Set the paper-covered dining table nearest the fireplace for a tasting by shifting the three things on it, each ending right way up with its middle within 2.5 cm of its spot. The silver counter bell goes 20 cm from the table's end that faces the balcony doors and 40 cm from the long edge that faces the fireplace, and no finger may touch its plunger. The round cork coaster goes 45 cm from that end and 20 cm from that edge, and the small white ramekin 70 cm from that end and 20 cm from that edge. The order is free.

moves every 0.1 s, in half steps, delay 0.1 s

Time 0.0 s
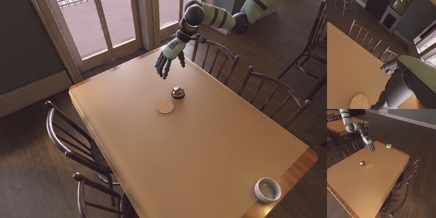C550 R510639428500600500419500441096t515488623i526605624m505606625r484606622l460602603e589612476

hold
B500495502
B499484508
B498469515
B497456521
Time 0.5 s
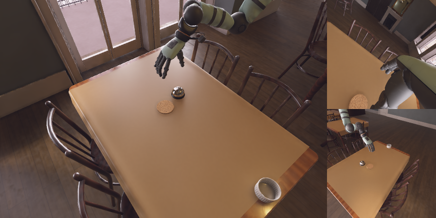C550 R508639430500600500421500439096t515488623i526605624m505606625r484606622l460602603e585612481

B497448525
B497444526
B497447525
B498455522
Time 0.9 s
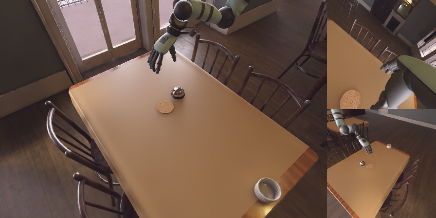C550 R499639441500600500426500433096t515488623i526605624m505606625r484606622l460602603e572612497

B499467517
B499481509
hold
hold
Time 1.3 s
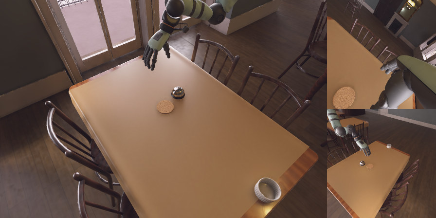C550 R495639445500600500428500430096t515488623i526605624m505606625r484606622l460602603e566612503

hold
hold
hold
R523514512500506500500
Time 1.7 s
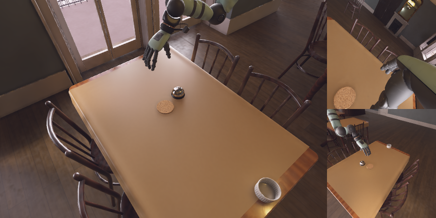C550 R495639444500600500428500431096t515488623i526605624m505606625r484606622l460602603e567612503

R544528524500512500500
R556536529500514500500
R552534529500514500500
R552534527500514500500
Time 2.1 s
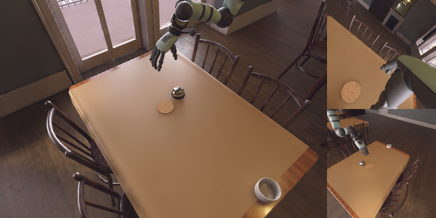C550 R506646450500600500422500438096t515488623i526605624m505606625r484606622l460602603e583620507

R544528524500512500500
R538522522500510500500
R532518519500510502500
R534522519500510500500
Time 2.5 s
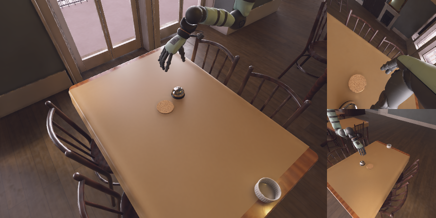C550 R515651454500600499417500445096t515488623i526605624m505606625r484606622l460602603e602624512

R534522521502510500500
R522514518
R513508509
R500500504500502502500
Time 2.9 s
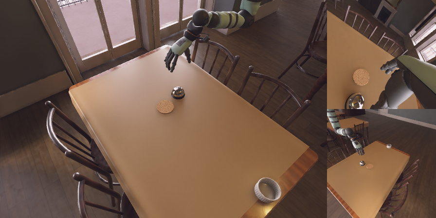C550 R520655458500600500414500449096t515488623i526605624m505606625r484606622l460602603e610625515

hold
hold
hold
R498504500
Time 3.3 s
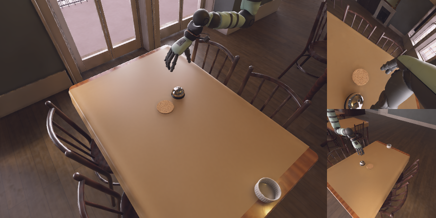C550 R520655458500600500414500449096t515488623i526605624m505606625r484606622l460602603e610625516

R500516500e498516500
R500530500e498532500
R500542500e500540500
R500550500e502540500
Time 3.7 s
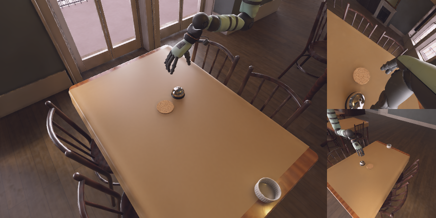C550 R520661458500600500414500449096t515488623i526605624m505606625r484606622l460602603e610631516

R500550500e502540502
R500542500e500540500
R498536500e498540500
R500538500e498540500
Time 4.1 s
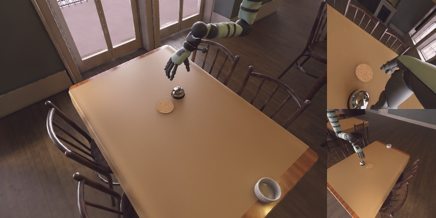C550 R520671458500600500414500449096t515488623i526605624m505606625r484606622l460602603e611640516

R500540500e500540500
R500538500e500540500
R500538500e500540500
R500536500e498540500
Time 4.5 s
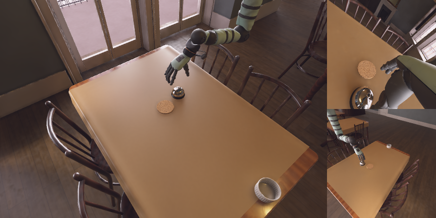C550 R520680458500600500414500449096t515488623i526605624m505606625r484606622l460602603e611649516

R500526500e496540498
R500512500e496524498
hold
hold
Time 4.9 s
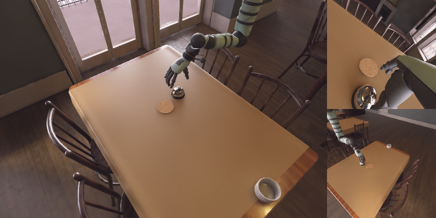C550 R520683458500600500414500449096t515488623i526605624m505606625r484606622l460602603e610654515

hold
hold
R500528500
R500554500t500502501i500499501m500498500r500498500l500499501
R502566502t500505501i500495501m500495500r500495500l501497502
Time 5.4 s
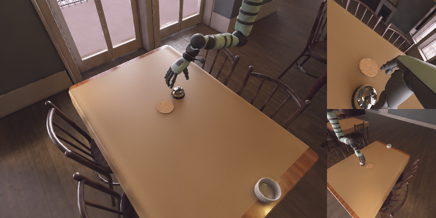C550 R520688458500600500414500449096t515488623i526605624m505606625r484606622l460602603e611654516

R500568500i500498501m500499500
R500562500m500499500r500499500l500501500
R500552500t500502501m500499500r500499500l500499500
R500538502t500499500i500500499m500497500
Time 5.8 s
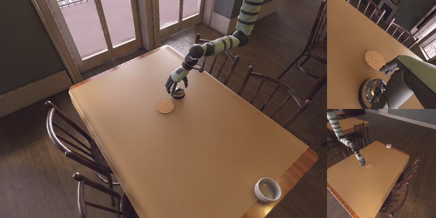C550 R520702458500600500414500449094t515493624i525601626m505604625r484602622l461600604e613654517

R500526502m500498500r500499500
R500514500t500499500l500498501
hold
hold
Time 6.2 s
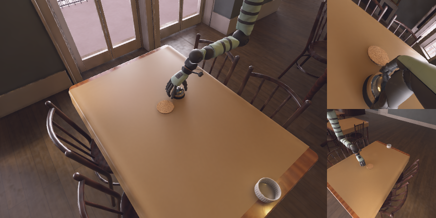C550 R520707458500600500414500449092t515492624i525597627m505601625r484601622l461598605e613654517

Rt500502500i501506498m500498500r500498500l503488504
Rt500505500i500502498m500495500r500495500l503485504
Rt500508500i500499498m500492500r501492500
Rt500509500i500495499m500490500r501490500l501493500
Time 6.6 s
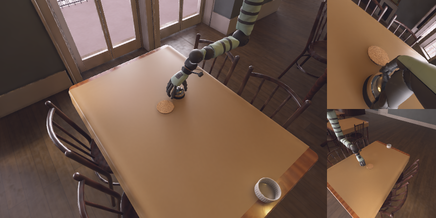C550 R520707458500600500414500449086t515496625i525596627m505598625r485598622l464584609e613654517

Rt500510500m500489500r501489500l501496500
Rt500510500i500494499m500489500r501489500l501497500
Rt500507500i499493499m500493500r501490500
Rt500498500i499491500m500501500r500495500
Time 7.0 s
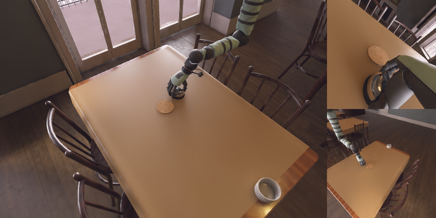C550 R520707458500600500414500449069t515505625i524589626m505588625r486584622l465579609e613654517

Ri500495500r500499500
Rt500508500i500499500m500498499r500501500l499504500
Rt501518500i500497500m500496500r500499500
Rt501523499i500494500m500494500
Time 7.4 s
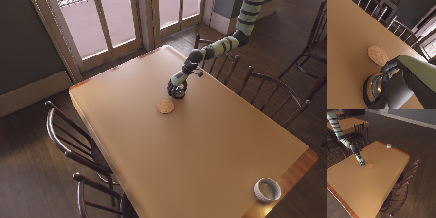C550 R520707458500600500414500449068t515504624i524586625m505588625r486582622l465581610e613654517

R500498500t501519499i499492500r500497500
R500486500t500518499i499490500m500492499l500499500
R500470500
R498460500
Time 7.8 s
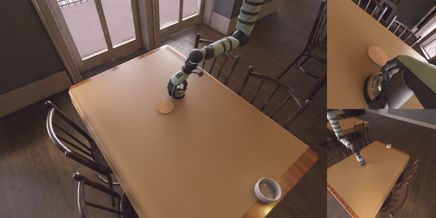C550 R520705458500600500414500449066t515506624i524587625m505588625r486582622l465582609e613654517

R500460500
R500474500
hold
hold
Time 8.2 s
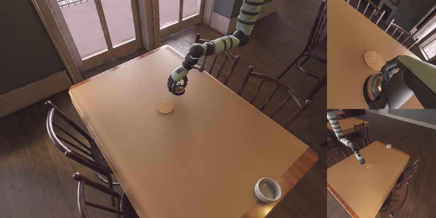C550 R520698458500600500414500449066t515506624i524587625m505588625r486582622l465581609e613654517

hold
R473496514500506500500
R445490531500514500500
R422488543500518500500
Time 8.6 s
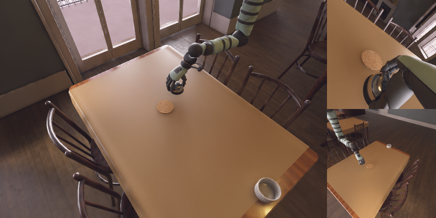C550 R514697461500600500411500454066t515506624i524587625m505588625r486582622l465581609e609654515

R413490548500520500500
R407492552500520500500
R407494554500520500500
R407498554500518500500
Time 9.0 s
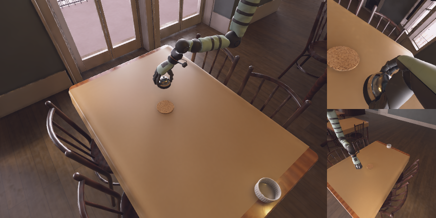C550 R494696473500600500405500468066t515506624i524587625m505588625r486582622l465581609e596653511

R407500554502516500500
R407500554502516502500
R409502552500516502500
R411506552500514500500
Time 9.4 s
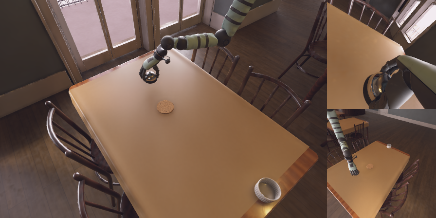C550 R473696484500600500402500480066t515506624i524587625m505588625r486582622l465581609e580648510

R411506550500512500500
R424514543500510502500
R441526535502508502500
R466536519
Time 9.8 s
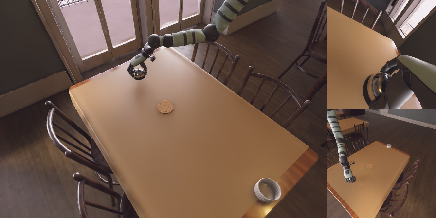C550 R456700494501600500401501488066t515506624i524587625m505588625r486582622l465581609e564641511

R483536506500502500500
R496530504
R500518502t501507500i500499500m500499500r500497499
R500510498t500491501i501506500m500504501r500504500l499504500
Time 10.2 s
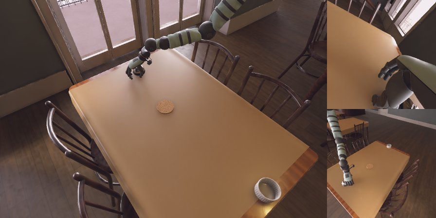C550 R454706495501600500401501489042t516522624i523578625m505581624r486580622l465581609e561638511

Rt499484501i501509500m500507501r499507500l499506500
R500500500t499483500i501511500m500509500r499510500
Rt500486500i501511500m500510500r499510500l499505499
Rt500488500i501511500m500511500r499511500l498508497
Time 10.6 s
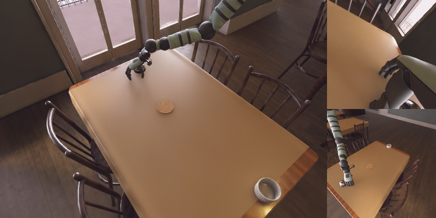C550 R454707495501600500401501488073t515503625i524590626m505592625r485591622l463588609e561638511

Rt500491500i501509500m500509500r499509500l498509496
Rm500505500
Rm500501500l500502499
Rl500499501
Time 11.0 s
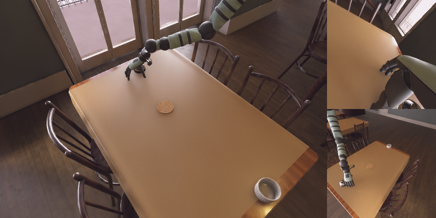C550 R454707495501600500401501488090t515494625i525599626m505600625r485599622l461597606e561638511

hold
Rl500501500
hold
R500496500t500498500i500501500m500502500r500502500l499503499
R500476500
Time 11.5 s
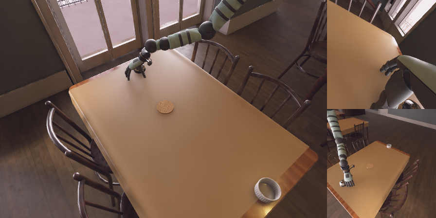C550 R454707495501600500401501488090t515494625i525599626m505600625r485600622l461597606e561639511

R500450500i500501500
R500428500
R500418502
R502426520500504500500
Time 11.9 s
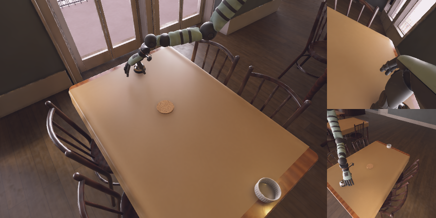C550 R454694495500600500401500489093t515493624i525601626m505601625r484601622l461597606e563640512

R504442541500508500500
R507472559500510500500
R506498569500512500500
R508508567500512500500
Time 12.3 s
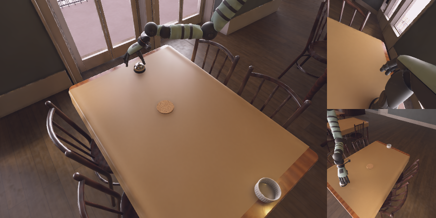C550 R455684505500600500400500495093t515493624i525601626m505601625r484601622l461597606e564641515

R507508555500510500500
R504506543500508500500
R501504530500506500500
R501502516
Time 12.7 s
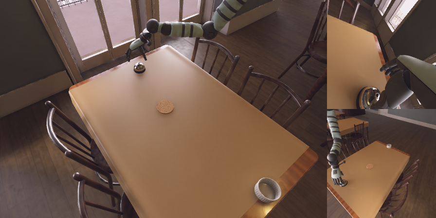C550 R456686517500600499400500502093t515493624i525601626m505601625r484601622l461597606e566642518

hold
hold
R500524502
R500548502
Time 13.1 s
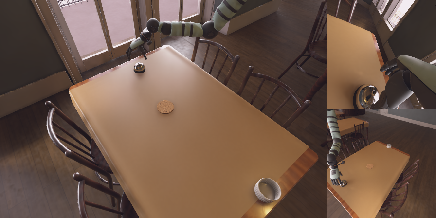C550 R456687518500600499400500503093t515493624i525601626m505601625r484601622l461597606e566642519

R502560502
R500562500
R500556500
R500544500
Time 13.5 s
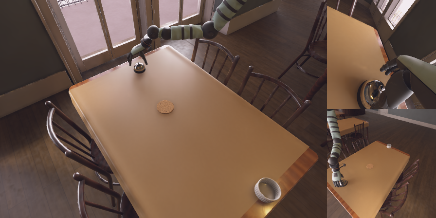C550 R456700518500600499400500503093t515493624i525601626m505601625r484601622l461597606e566642519

R500532500
R500524500
hold
R500502500
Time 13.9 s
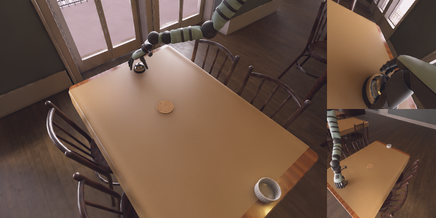C550 R456707518500600499400500503093t515493624i525601626m505601625r484601622l461597606e565641519

hold
Rt500503500i500497500m500497500r500497500l501497502
Rt500507500i499493500m500493500r501493500l501494503
Rt500509500i499491500m500490500r501490500l502491503
Rt500510500i499490500m500489500r501490500l502491502
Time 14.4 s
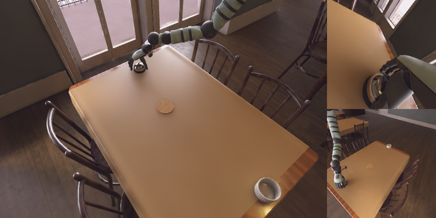C550 R456707518500600500400500503083t515498625i525595626m505596625r485596622l462593608e565641519

Rt500510500i499490500m500490500r501490500l502492501
Rt500511500i499490500m500490500r501490500l501493499
Rt500501500i500501500m500500499r500496500l500502498
Rt500507500i500499500m500499500r500499500
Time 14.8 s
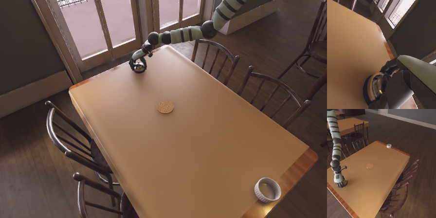C550 R456707518500600500400500503068t515504624i524586626m505588626r486583622l465579611e565641519

Rt501515500i500496500m500498500
Rt501518500i499492500m500495500l500501500
R500492500r500497500
R500478500t501516499i499490500m500492499l500498500
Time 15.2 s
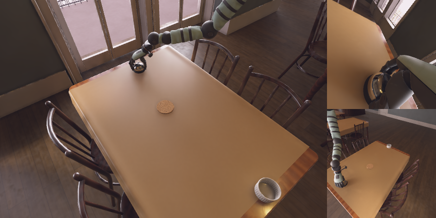C550 R456706518500600500400500503067t515507625i524588626m505589625r486585622l464584609e565642519

R498464500
R498458500
R500466500t501517499
R500484500
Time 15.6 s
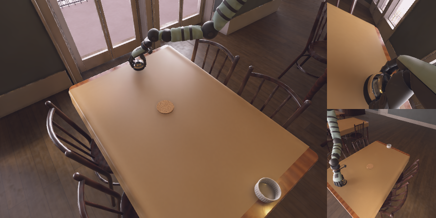C550 R456699518500600500400500503066t515506625i524587626m505589625r486584622l465582609e566642519

hold
hold
R496490474500496500500
R495484447500492500500
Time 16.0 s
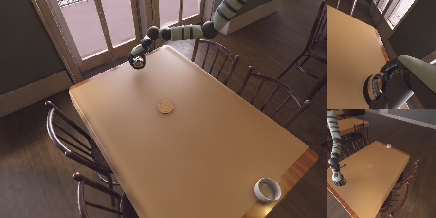C550 R456698518500600500400500503066t515506625i524587626m505589625r486584622l465582609e566642518

R491490425500488500500
R491500419502484500500
R493516427500486500500
R495532443500490500500
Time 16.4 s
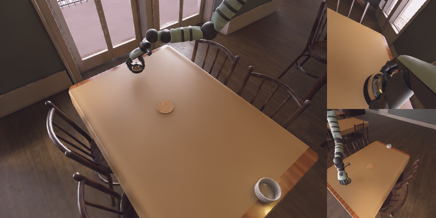C550 R455697501500600500400500492066t515506625i524587626m505589625r486584622l465582609e563640513

R497538468500494500500
R499536486
R500530498
R500520500t500513500i500493500m500495500
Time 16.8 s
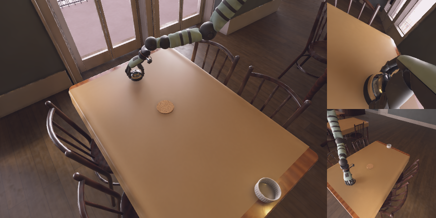C550 R454705495500600500401500489066t515506625i524587626m505589625r486584622l465582609e561639511

R498508500t500504500i500498500m500498500r500499500
Rt500499500i500501500m500501500r500501500
Rl500501500
Ri500501500m500501500r500501500l500502500
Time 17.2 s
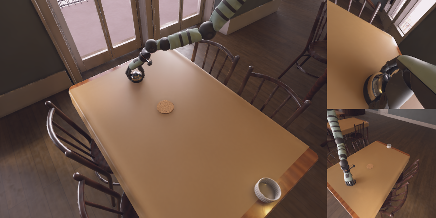C550 R454707495500600500401500489070t515504624i524589626m505590625r486585622l464583609e561639511

Rt500499500i500501500m500501500r500502500
Rt500497500i500503500m500503500r500504500l499503500
Rt500493500i501508500m500508500r499509500l499507500
Rt500490500i501510500m500510500r499513500l498511498
Rt500493500i501507500m500506500l498510497
Rl499506497
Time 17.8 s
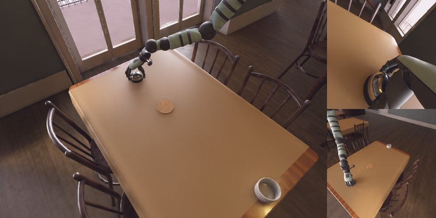C550 R454707495500600500401500489088t515495625i525598626m505599625r485596622l462593607e561639511

hold
hold
hold
R500474500
R500446500
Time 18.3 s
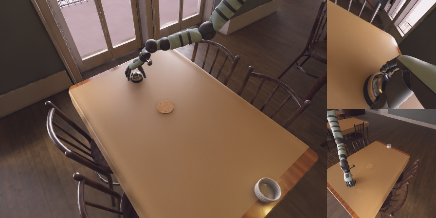C550 R454706495500600500401500489091t515494624i525599626m505600625r485599622l462594607e562639511

R500424500
R506412497
R526420482500498500500
R549442464500496498500t500501500i500499500m500498500r500499500l500500501
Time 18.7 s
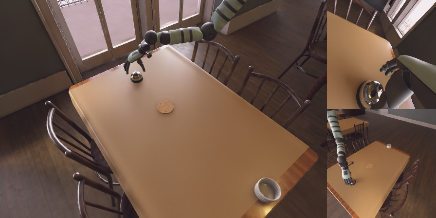C550 R455688494499600500401499489091t515494624i525599626m505600625r485599622l462594607e565641511

R571476448t500505500i500496500m500495500r500496500
R580496441500498498500m500496500
R586506438500496498500t501500500i500501500m500499500
R586506438500496498500t500505501i500498500m500498500
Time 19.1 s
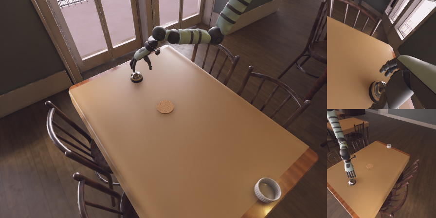C550 R471683483501600500401501486082t515498625i525596626m505595625r485596622l462593607e578647507

R584506439500496498500t500501500i500499500m500499500
R584506439500494498500t500502500i500501500
R582506439500494498500t500507500i500498500m500498500
R582506439500492498500t500515501i500493501m500496500
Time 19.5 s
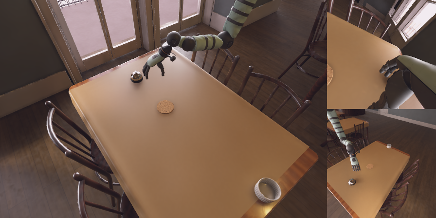C550 R490684469501600500402501483080t515500625i525597626m505595625r485595622l462593607e590651504

R582506439500492498500t500515500i499492501m500496500
R584506439502492498500t500492499i500502499m500502500l500498501
R584506437502490498500
R582508439500488498500
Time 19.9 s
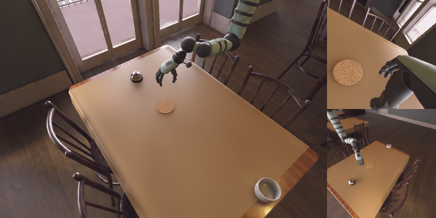C550 R509685456502600501403502476070t515507625i525592626m505593625r485595622l462593608e598652501

R577516445500488498500l500501500
R569528450500488498500
R543548468500490498500l500502499
R519566488
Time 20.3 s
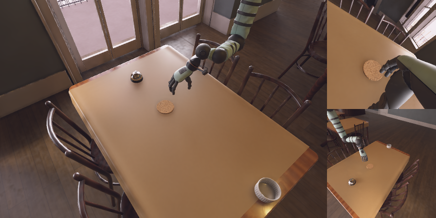C550 R525690444502600501406502467081t515499624i525595625m505594625r485595622l462593607e604653504

R504562498
R500548498
R500528500
hold
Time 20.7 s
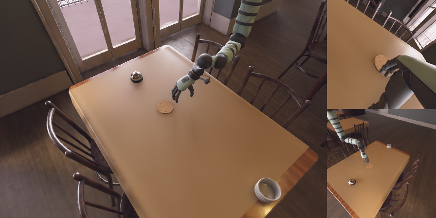C550 R527703443503600502406503466081t515499624i525595625m505595625r485595622l463591608e607654509

hold
hold
hold
R500492500e500492500
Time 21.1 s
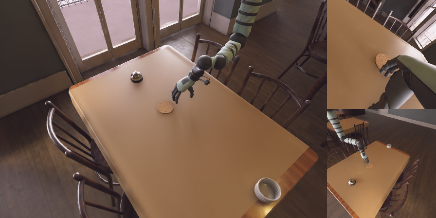C550 R527703443503600501406503466081t515499624i525595625m505595625r485595622l463591608e607654509

R500482500e500480500
R498478498e500476500
R500486500e500486500
R500496500
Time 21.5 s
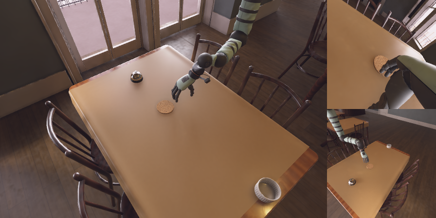C550 R527699443503600501406503466081t515499624i525595625m505595625r485595622l463591608e607650509

hold
hold
hold
R498516502500500498500
R494532501500500496500
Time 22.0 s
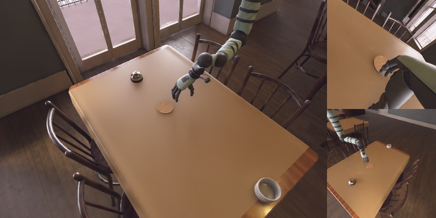C550 R527700443503600501406503466081t515499624i525595625m505595625r485595622l463591608e607650509

R496534502502500496500
R498528500
R500520498500498498500
R500514500
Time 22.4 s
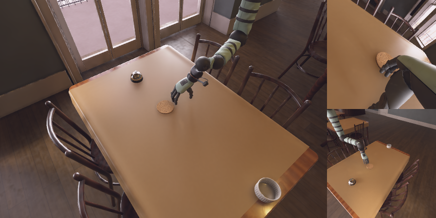C550 R526707443505600502406506466081t515499624i525595625m505595625r485595622l463591608e606650509

hold
Rm500502501
Rm500503501
hold
Rm500504501
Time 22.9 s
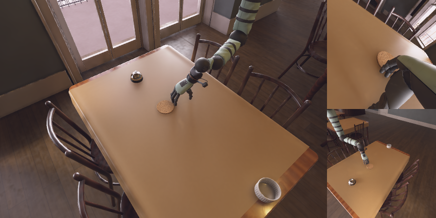C550 R526707443505600502406505466080t515499624i525595625m505593625r485595622l463591608e606650509

R502498500500500498500
R502494500m500505501
R494494497
R484498495m500500499
R473500491m500498499
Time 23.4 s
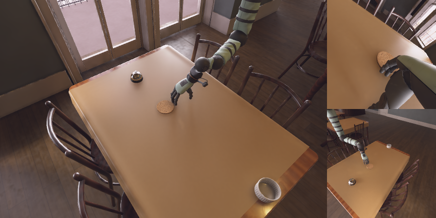C550 R525706443506600502406506466082t515499624i525595625m505597626r485595622l463591608e605650508

R463500489500502500500
R453498484m500499500
R444500479
R438500478
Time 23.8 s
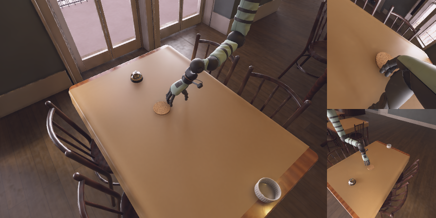C550 R516706440506600502406506467081t515499624i525595625m505595625r485595622l463591608e598648502

R434498476
R434500476
R434500476
R434498478
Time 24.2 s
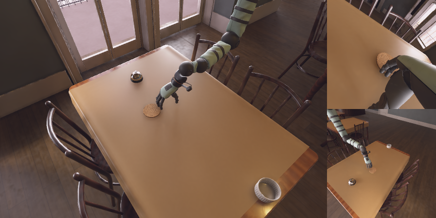C550 R501707434506600502406506467081t515499624i525595625m505595625r485595622l463591608e586644493

R436498478
R438500478
R444500479
R449498483
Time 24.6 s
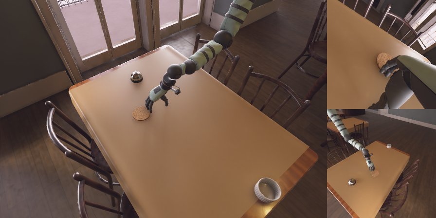C550 R487707429506600502406506467081t515499624i525595625m505595625r485595622l463591608e573636486

R455498484
R463500487
R469500489
R475500492
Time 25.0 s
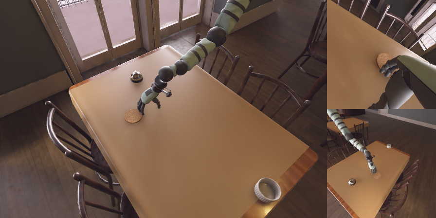C550 R478706426506600502406506467081t515499624i525595625m505595625r485595622l463591608e564628480

R481500492500498500500
hold
R498500500
hold
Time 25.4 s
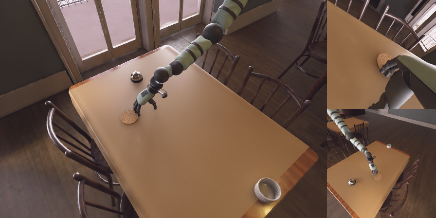C550 R474706425506600502406506466081t515499624i525595625m505595625r485595622l463591608e560625478

hold
R511476493500498500500t500498500i500501500m500501500r500501500l499504498
R526452484500496500500t500495500i500505500m500505500r500504500l499506497
R545438472500492500500t500492500i500505501m500508501r499508500l498509496
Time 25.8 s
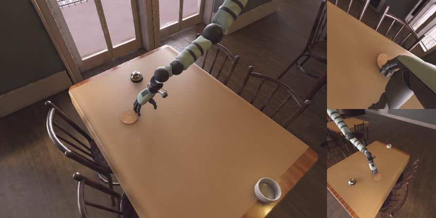C550 R476703424506600502407506465083t515498624i525596625m505595625r485596622l463591608e564628480

R558432461500488500500t500492499i501507500m500509500r499508500l498509496
R571440452500484500500i500505499r499506500
R579452447500482502500l499504498
R583460445498478504500
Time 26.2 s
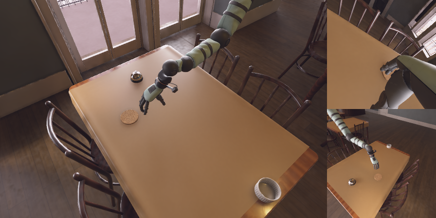C550 R490689415505600502411505456096t515489623i526603625m505605625r484605622l461600604e575634480

R586464444496474504500
R585464446495474506500
R586464444495474506500
R586466444496472504500
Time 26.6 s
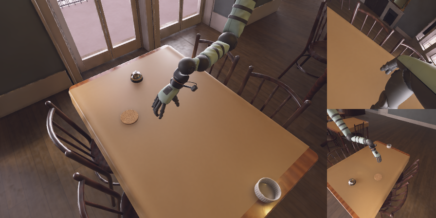C550 R509680402500600500421500439096t515489623i526603625m505605625r484606622l460601604e585639481

R584466443496472504500
R586464444494474503500
R586464444494474503500
R585464446494472503500
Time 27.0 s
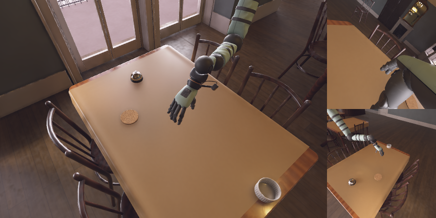C550 R528672389497600495435495424096t515489623i526603625m505605625r484606622l460601604e591640480

R586464444494472503500
R585464446494474503500
R586464444494474503500
R584464443496474504500
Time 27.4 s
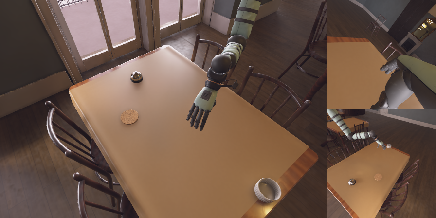C550 R547664377495599490453489412096t515489623i526603625m505605625r484606622l460601604e595640478

R581464445496476502500
R575468451496482500500
R566472458498486500500
R553478465500488500500
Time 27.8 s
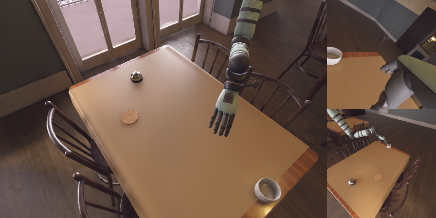C550 R565657366495599487468486406096t515489623i526603625m505605625r484606622l460601604e598638472

R539482471500492500500
R522492484500496498500
R509498495
hold
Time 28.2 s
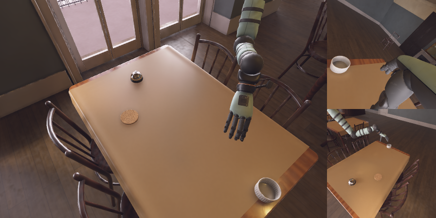C550 R572654360496599487473486405096t515489623i526603625m505605625r484606622l460601604e599636468

hold
B500501500
B501508500
B503520500
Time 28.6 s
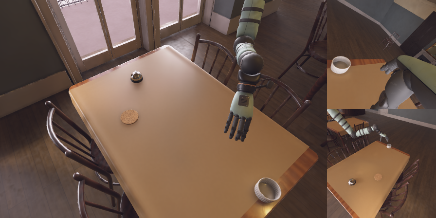C550 R572654360496599487473486405096t515489623i526603625m505605625r484606622l460601604e600636468

B505533500
B506544500
B507553500
B508558500
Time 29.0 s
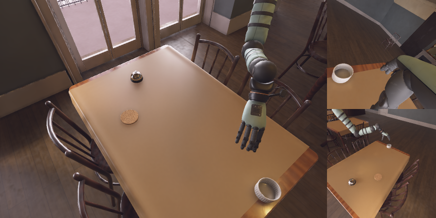C550 R584654345497599487473486405096t515489623i526603625m505605625r484606622l460601604e611636453

B508559500
B508557500
B507552500
B506543500
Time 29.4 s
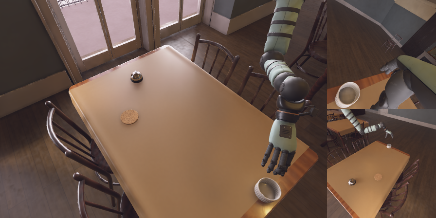C550 R599654323497599487473486405096t515489623i526603625m505605625r484606622l460601604e626636432

B504532500
B502519500
hold
hold
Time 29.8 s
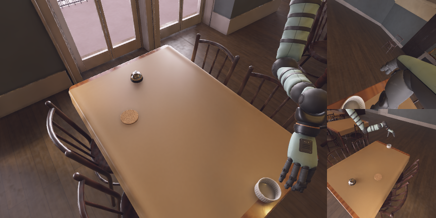C550 R605654316496599487473486405096t515489623i526603625m505605625r484606622l460601604e632636424

B500500500
R500504498
R502514498e500514500
R500528502e500530500
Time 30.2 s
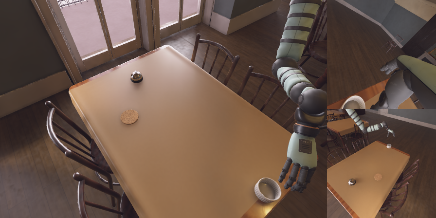C550 R605655316496599487473486405096t515489623i526603625m505605625r484606622l460601604e632637424

R500540502e500540500
R500546498e500542502
R500550500e502542502
R500544500e502540502
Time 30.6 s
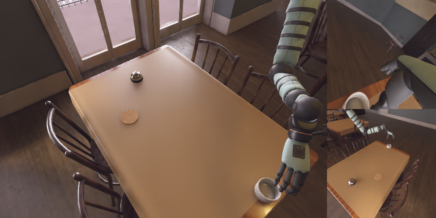C550 R605666316496599487473486405096t515489623i526603625m505605625r484606622l460601604e632646424

R500536500e500538500
R500536500e500538498
R500538500e500540500
R500538500e500540500
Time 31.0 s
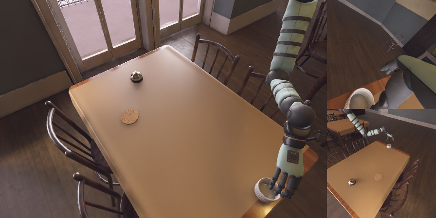C550 R605675316496599487473486405096t515489623i526603625m505605625r484606622l460601604e632655424

R500538500e500540498
R500542500e500540500
R500538500e500538500
R500536500e500538498
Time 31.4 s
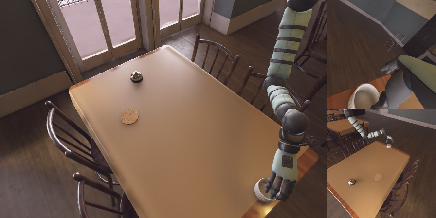C550 R605683316496599487473486405096t515489623i526603625m505605625r484606622l460601604e632664424

R500536500e500540498
R500532500e500540498
R500520500e498530496
hold
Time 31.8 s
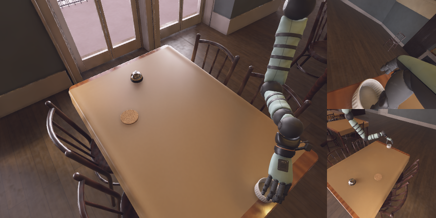C550 R605690316496599487473486405096t515489623i526603625m505605625r484606622l460601604e632672424

hold
hold
hold
hold
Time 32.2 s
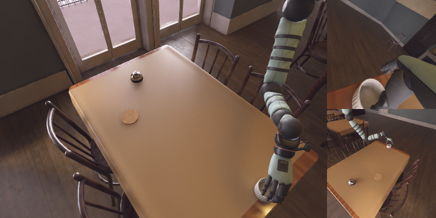C550 R605690316496599487473486405096t515489623i526603625m505605625r484606622l460601604e632672424

R498526500
R496548500
R498554502
R498546500
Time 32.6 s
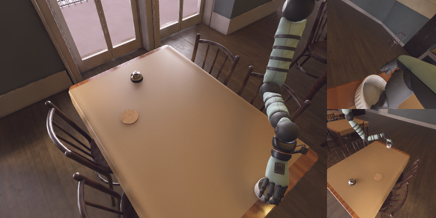C550 R604698316497599487473487405096t515489623i526603625m505605625r484606622l460601604e632673426

R500536500
R500526500
R500514500
R500504500
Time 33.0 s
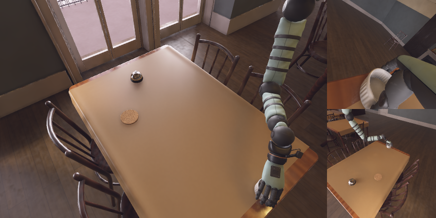C550 R604704316496599487473486405096t515489623i526604625m505605625r484606622l460601604e632674427

hold
Rt500499500i500499500m500496500r500497500l501498501
Rm500493500r501494500l501495503
Rm500490500r501491500l502493503
Rm500489500r501490500l502492503
Ri500502499m500489500r501489500l502493503
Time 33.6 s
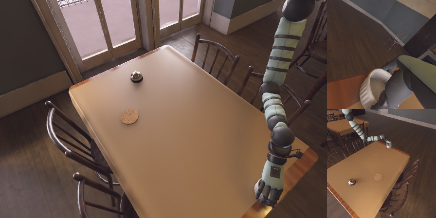C550 R604704316496599487473486405096t515486622i526602626m505597625r485598622l462593607e632674427

Rm500489500r501489500l501495501
Rt500507502i501500500m500501500r500501500l499504499
Rt500514504i500497501m500501500
Rt500520505i500494502m500498500
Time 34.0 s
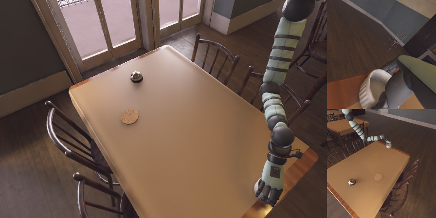C550 R604704316496599487473486405094t515488623i525601626m505592625r485590622l463590609e632674427

Rt500518504i500493502m500494500
R500492500t501515503i500491502m500492500
R500478500t501513503m500491500
R500464498i499490502
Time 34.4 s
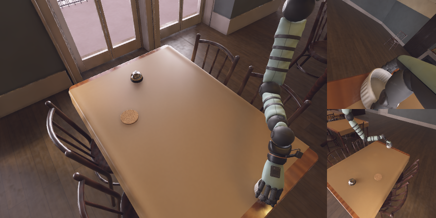C550 R604703316497599487473487405090t514492624i526601626m505594626r485593622l462592608e632674427

R498456498
R500464498
R500484500t501517504i500493502m500495500
hold
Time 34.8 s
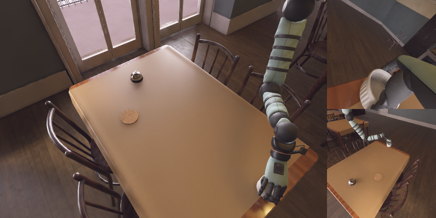C550 R604695316496599487473486405092t514489623i525600626m505593626r485593622l462592608e632673425

hold
Rt501515503i500492502m500493499
R486498505500504500500
R460494516500508500500
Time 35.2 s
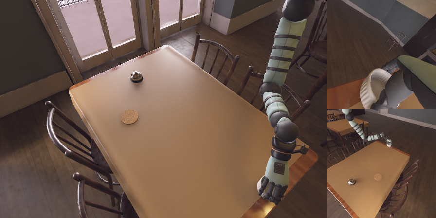C550 R604695316496599487472486405090t515493624i525601626m505594626r485593622l462592608e632673426

R435492528500512500500
R416492534500516500500t500510502i500491502m500492499
R408492538500518500500
R406492540500518502500
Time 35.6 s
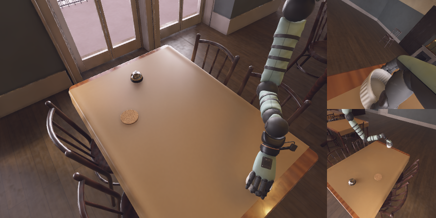C550 R589694322495599487462486408088t515494625i525600626m505593626r485593622l462592608e626674428

R406492540502518502500
R408494540502518500500
R406494538500518500500
R406498540500518500500
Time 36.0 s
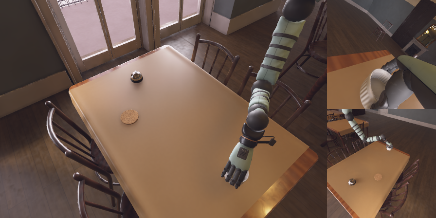C550 R568693331493599488450487414087t515494625i525599626m505593626r485593622l462592608e620673430

R406498540500518500500
R406500540500518502500
R406500540500516502500
R406500540500516500500
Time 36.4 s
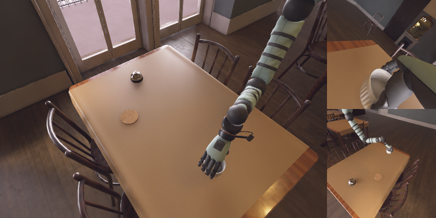C550 R546693340492599489439486422087t515494625i525599626m505593626r485593622l462592608e612670431

R404500539500518500500
R406500538500516502500
R408502540500516502500
R406500540500516500500
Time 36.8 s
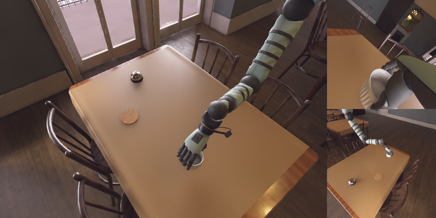C550 R525693349490599490430486430087t515494625i525599626m505593626r485593622l462592608e603666432

R406500540500516500500
R406500540500514502500
R410504538500514500500
R412506536500514500500t499510502i500493502
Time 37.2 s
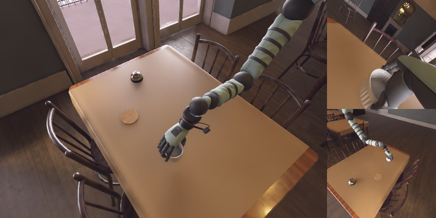C550 R504694358489599492422486439087t515494625i525599626m505593626r485593622l462592608e592658432

R423512531500510502500
R441524527500508502500
R464532517500506500500
R483534506
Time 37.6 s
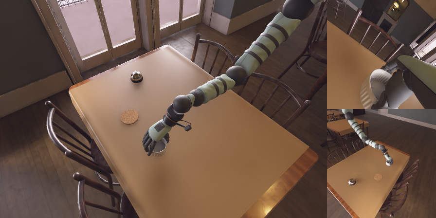C550 R489698364489599492417486445089t513492624i525600626m505593625r485593622l462592608e583651432

R494528499
R500518500
R500508500t501505501i500496501m500497500
R500504500t500501500i500501500m500501500
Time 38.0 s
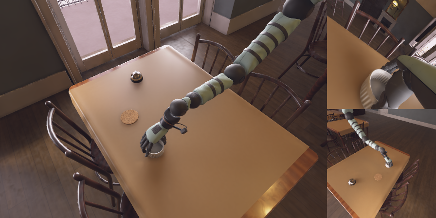C550 R487704365489599492417486446089t513492624i525599626m505593625r485593622l462592608e583650432

Rt500500501r500501500
Rt500499500m500501500l500501500
Ri500501500m500501500r500502500l500502499
Rm500502500r500502500
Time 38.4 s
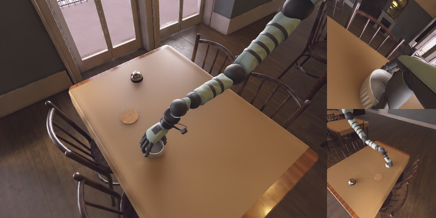C550 R487704365489599492417486446093t513489623i525601626m505594626r485594622l462593608e583650432

Rt500498500m500505500r499506500l499505498
Rt501498500i500502500m500509500r499508500l499507497
Rt502499500i500503499m500510500r499509500l498507497
Ri500504499l499506497
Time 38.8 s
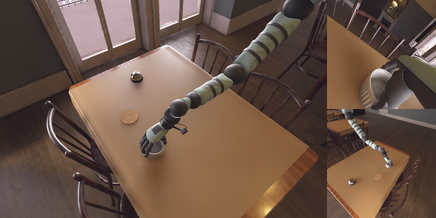C550 R487704365489599492417486446096t514487623i526603625m505602626r484602622l461597606e583650432

Rl499505497
Rt500501500
hold
Ri500499500
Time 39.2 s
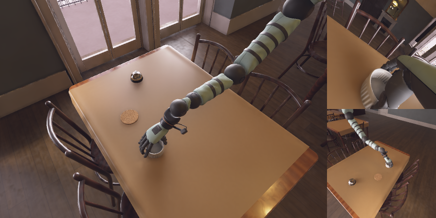C550 R487704365489599492417486446096t515488623i526606624m505606626r484606622l461600604e583650432

hold
hold
hold
hold
R500480500
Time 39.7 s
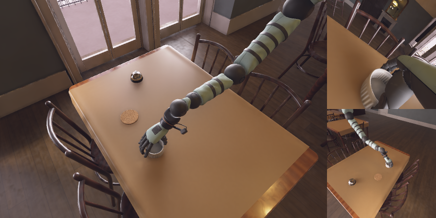C550 R487704365489599492417486446096t515488623i526605624m505606626r484606622l461599605e583650432

R500458500t500503501i500497501m500497499r500497500l500501500
R502438500
R510428505m500497500
R532438521500500502500
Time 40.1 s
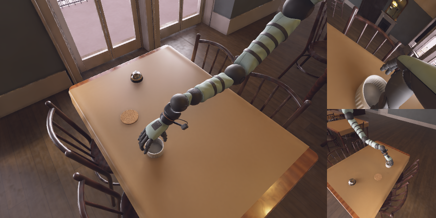C550 R488691365489599492417486446096t515491624i526602625m505603625r484603622l461600604e584651432

R555460537
R566480544498500502500
R562484542498500504500
R555490539
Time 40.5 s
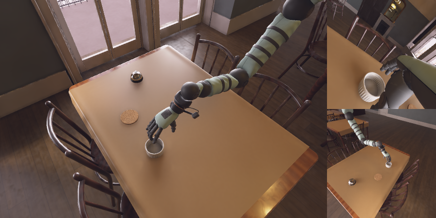C550 R501684374486599491417483446096t515491624i526602625m505602625r484603622l461600604e594665439

R547494532500500502500
R536494525
R529496517498500500500
R515496507
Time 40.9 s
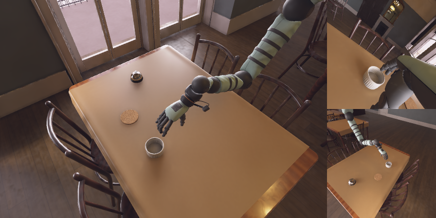C550 R510683380484598490418481446096t515491624i526602625m505602625r484603622l461600604e601671444

R504500504
hold
hold
hold
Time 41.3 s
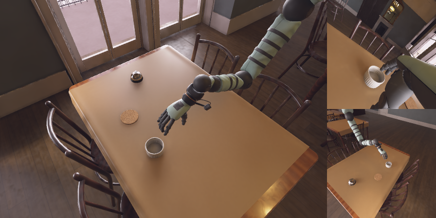C550 R510683380485598490418481446096t515491624i526602625m505602625r484603622l461600604e602671444

hold
hold
hold
hold
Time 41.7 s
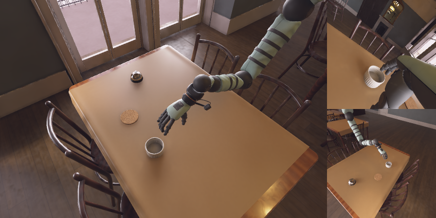C550 R510683380485598490418482446096t515491624i526602625m505602625r484603622l461600604e602671444

hold
hold
hold
hold
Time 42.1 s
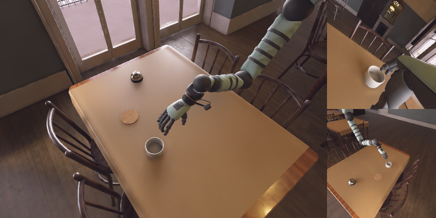C550 R510683380485598490418482446096t515491624i526602625m505602625r484603622l461600604e602671444

done
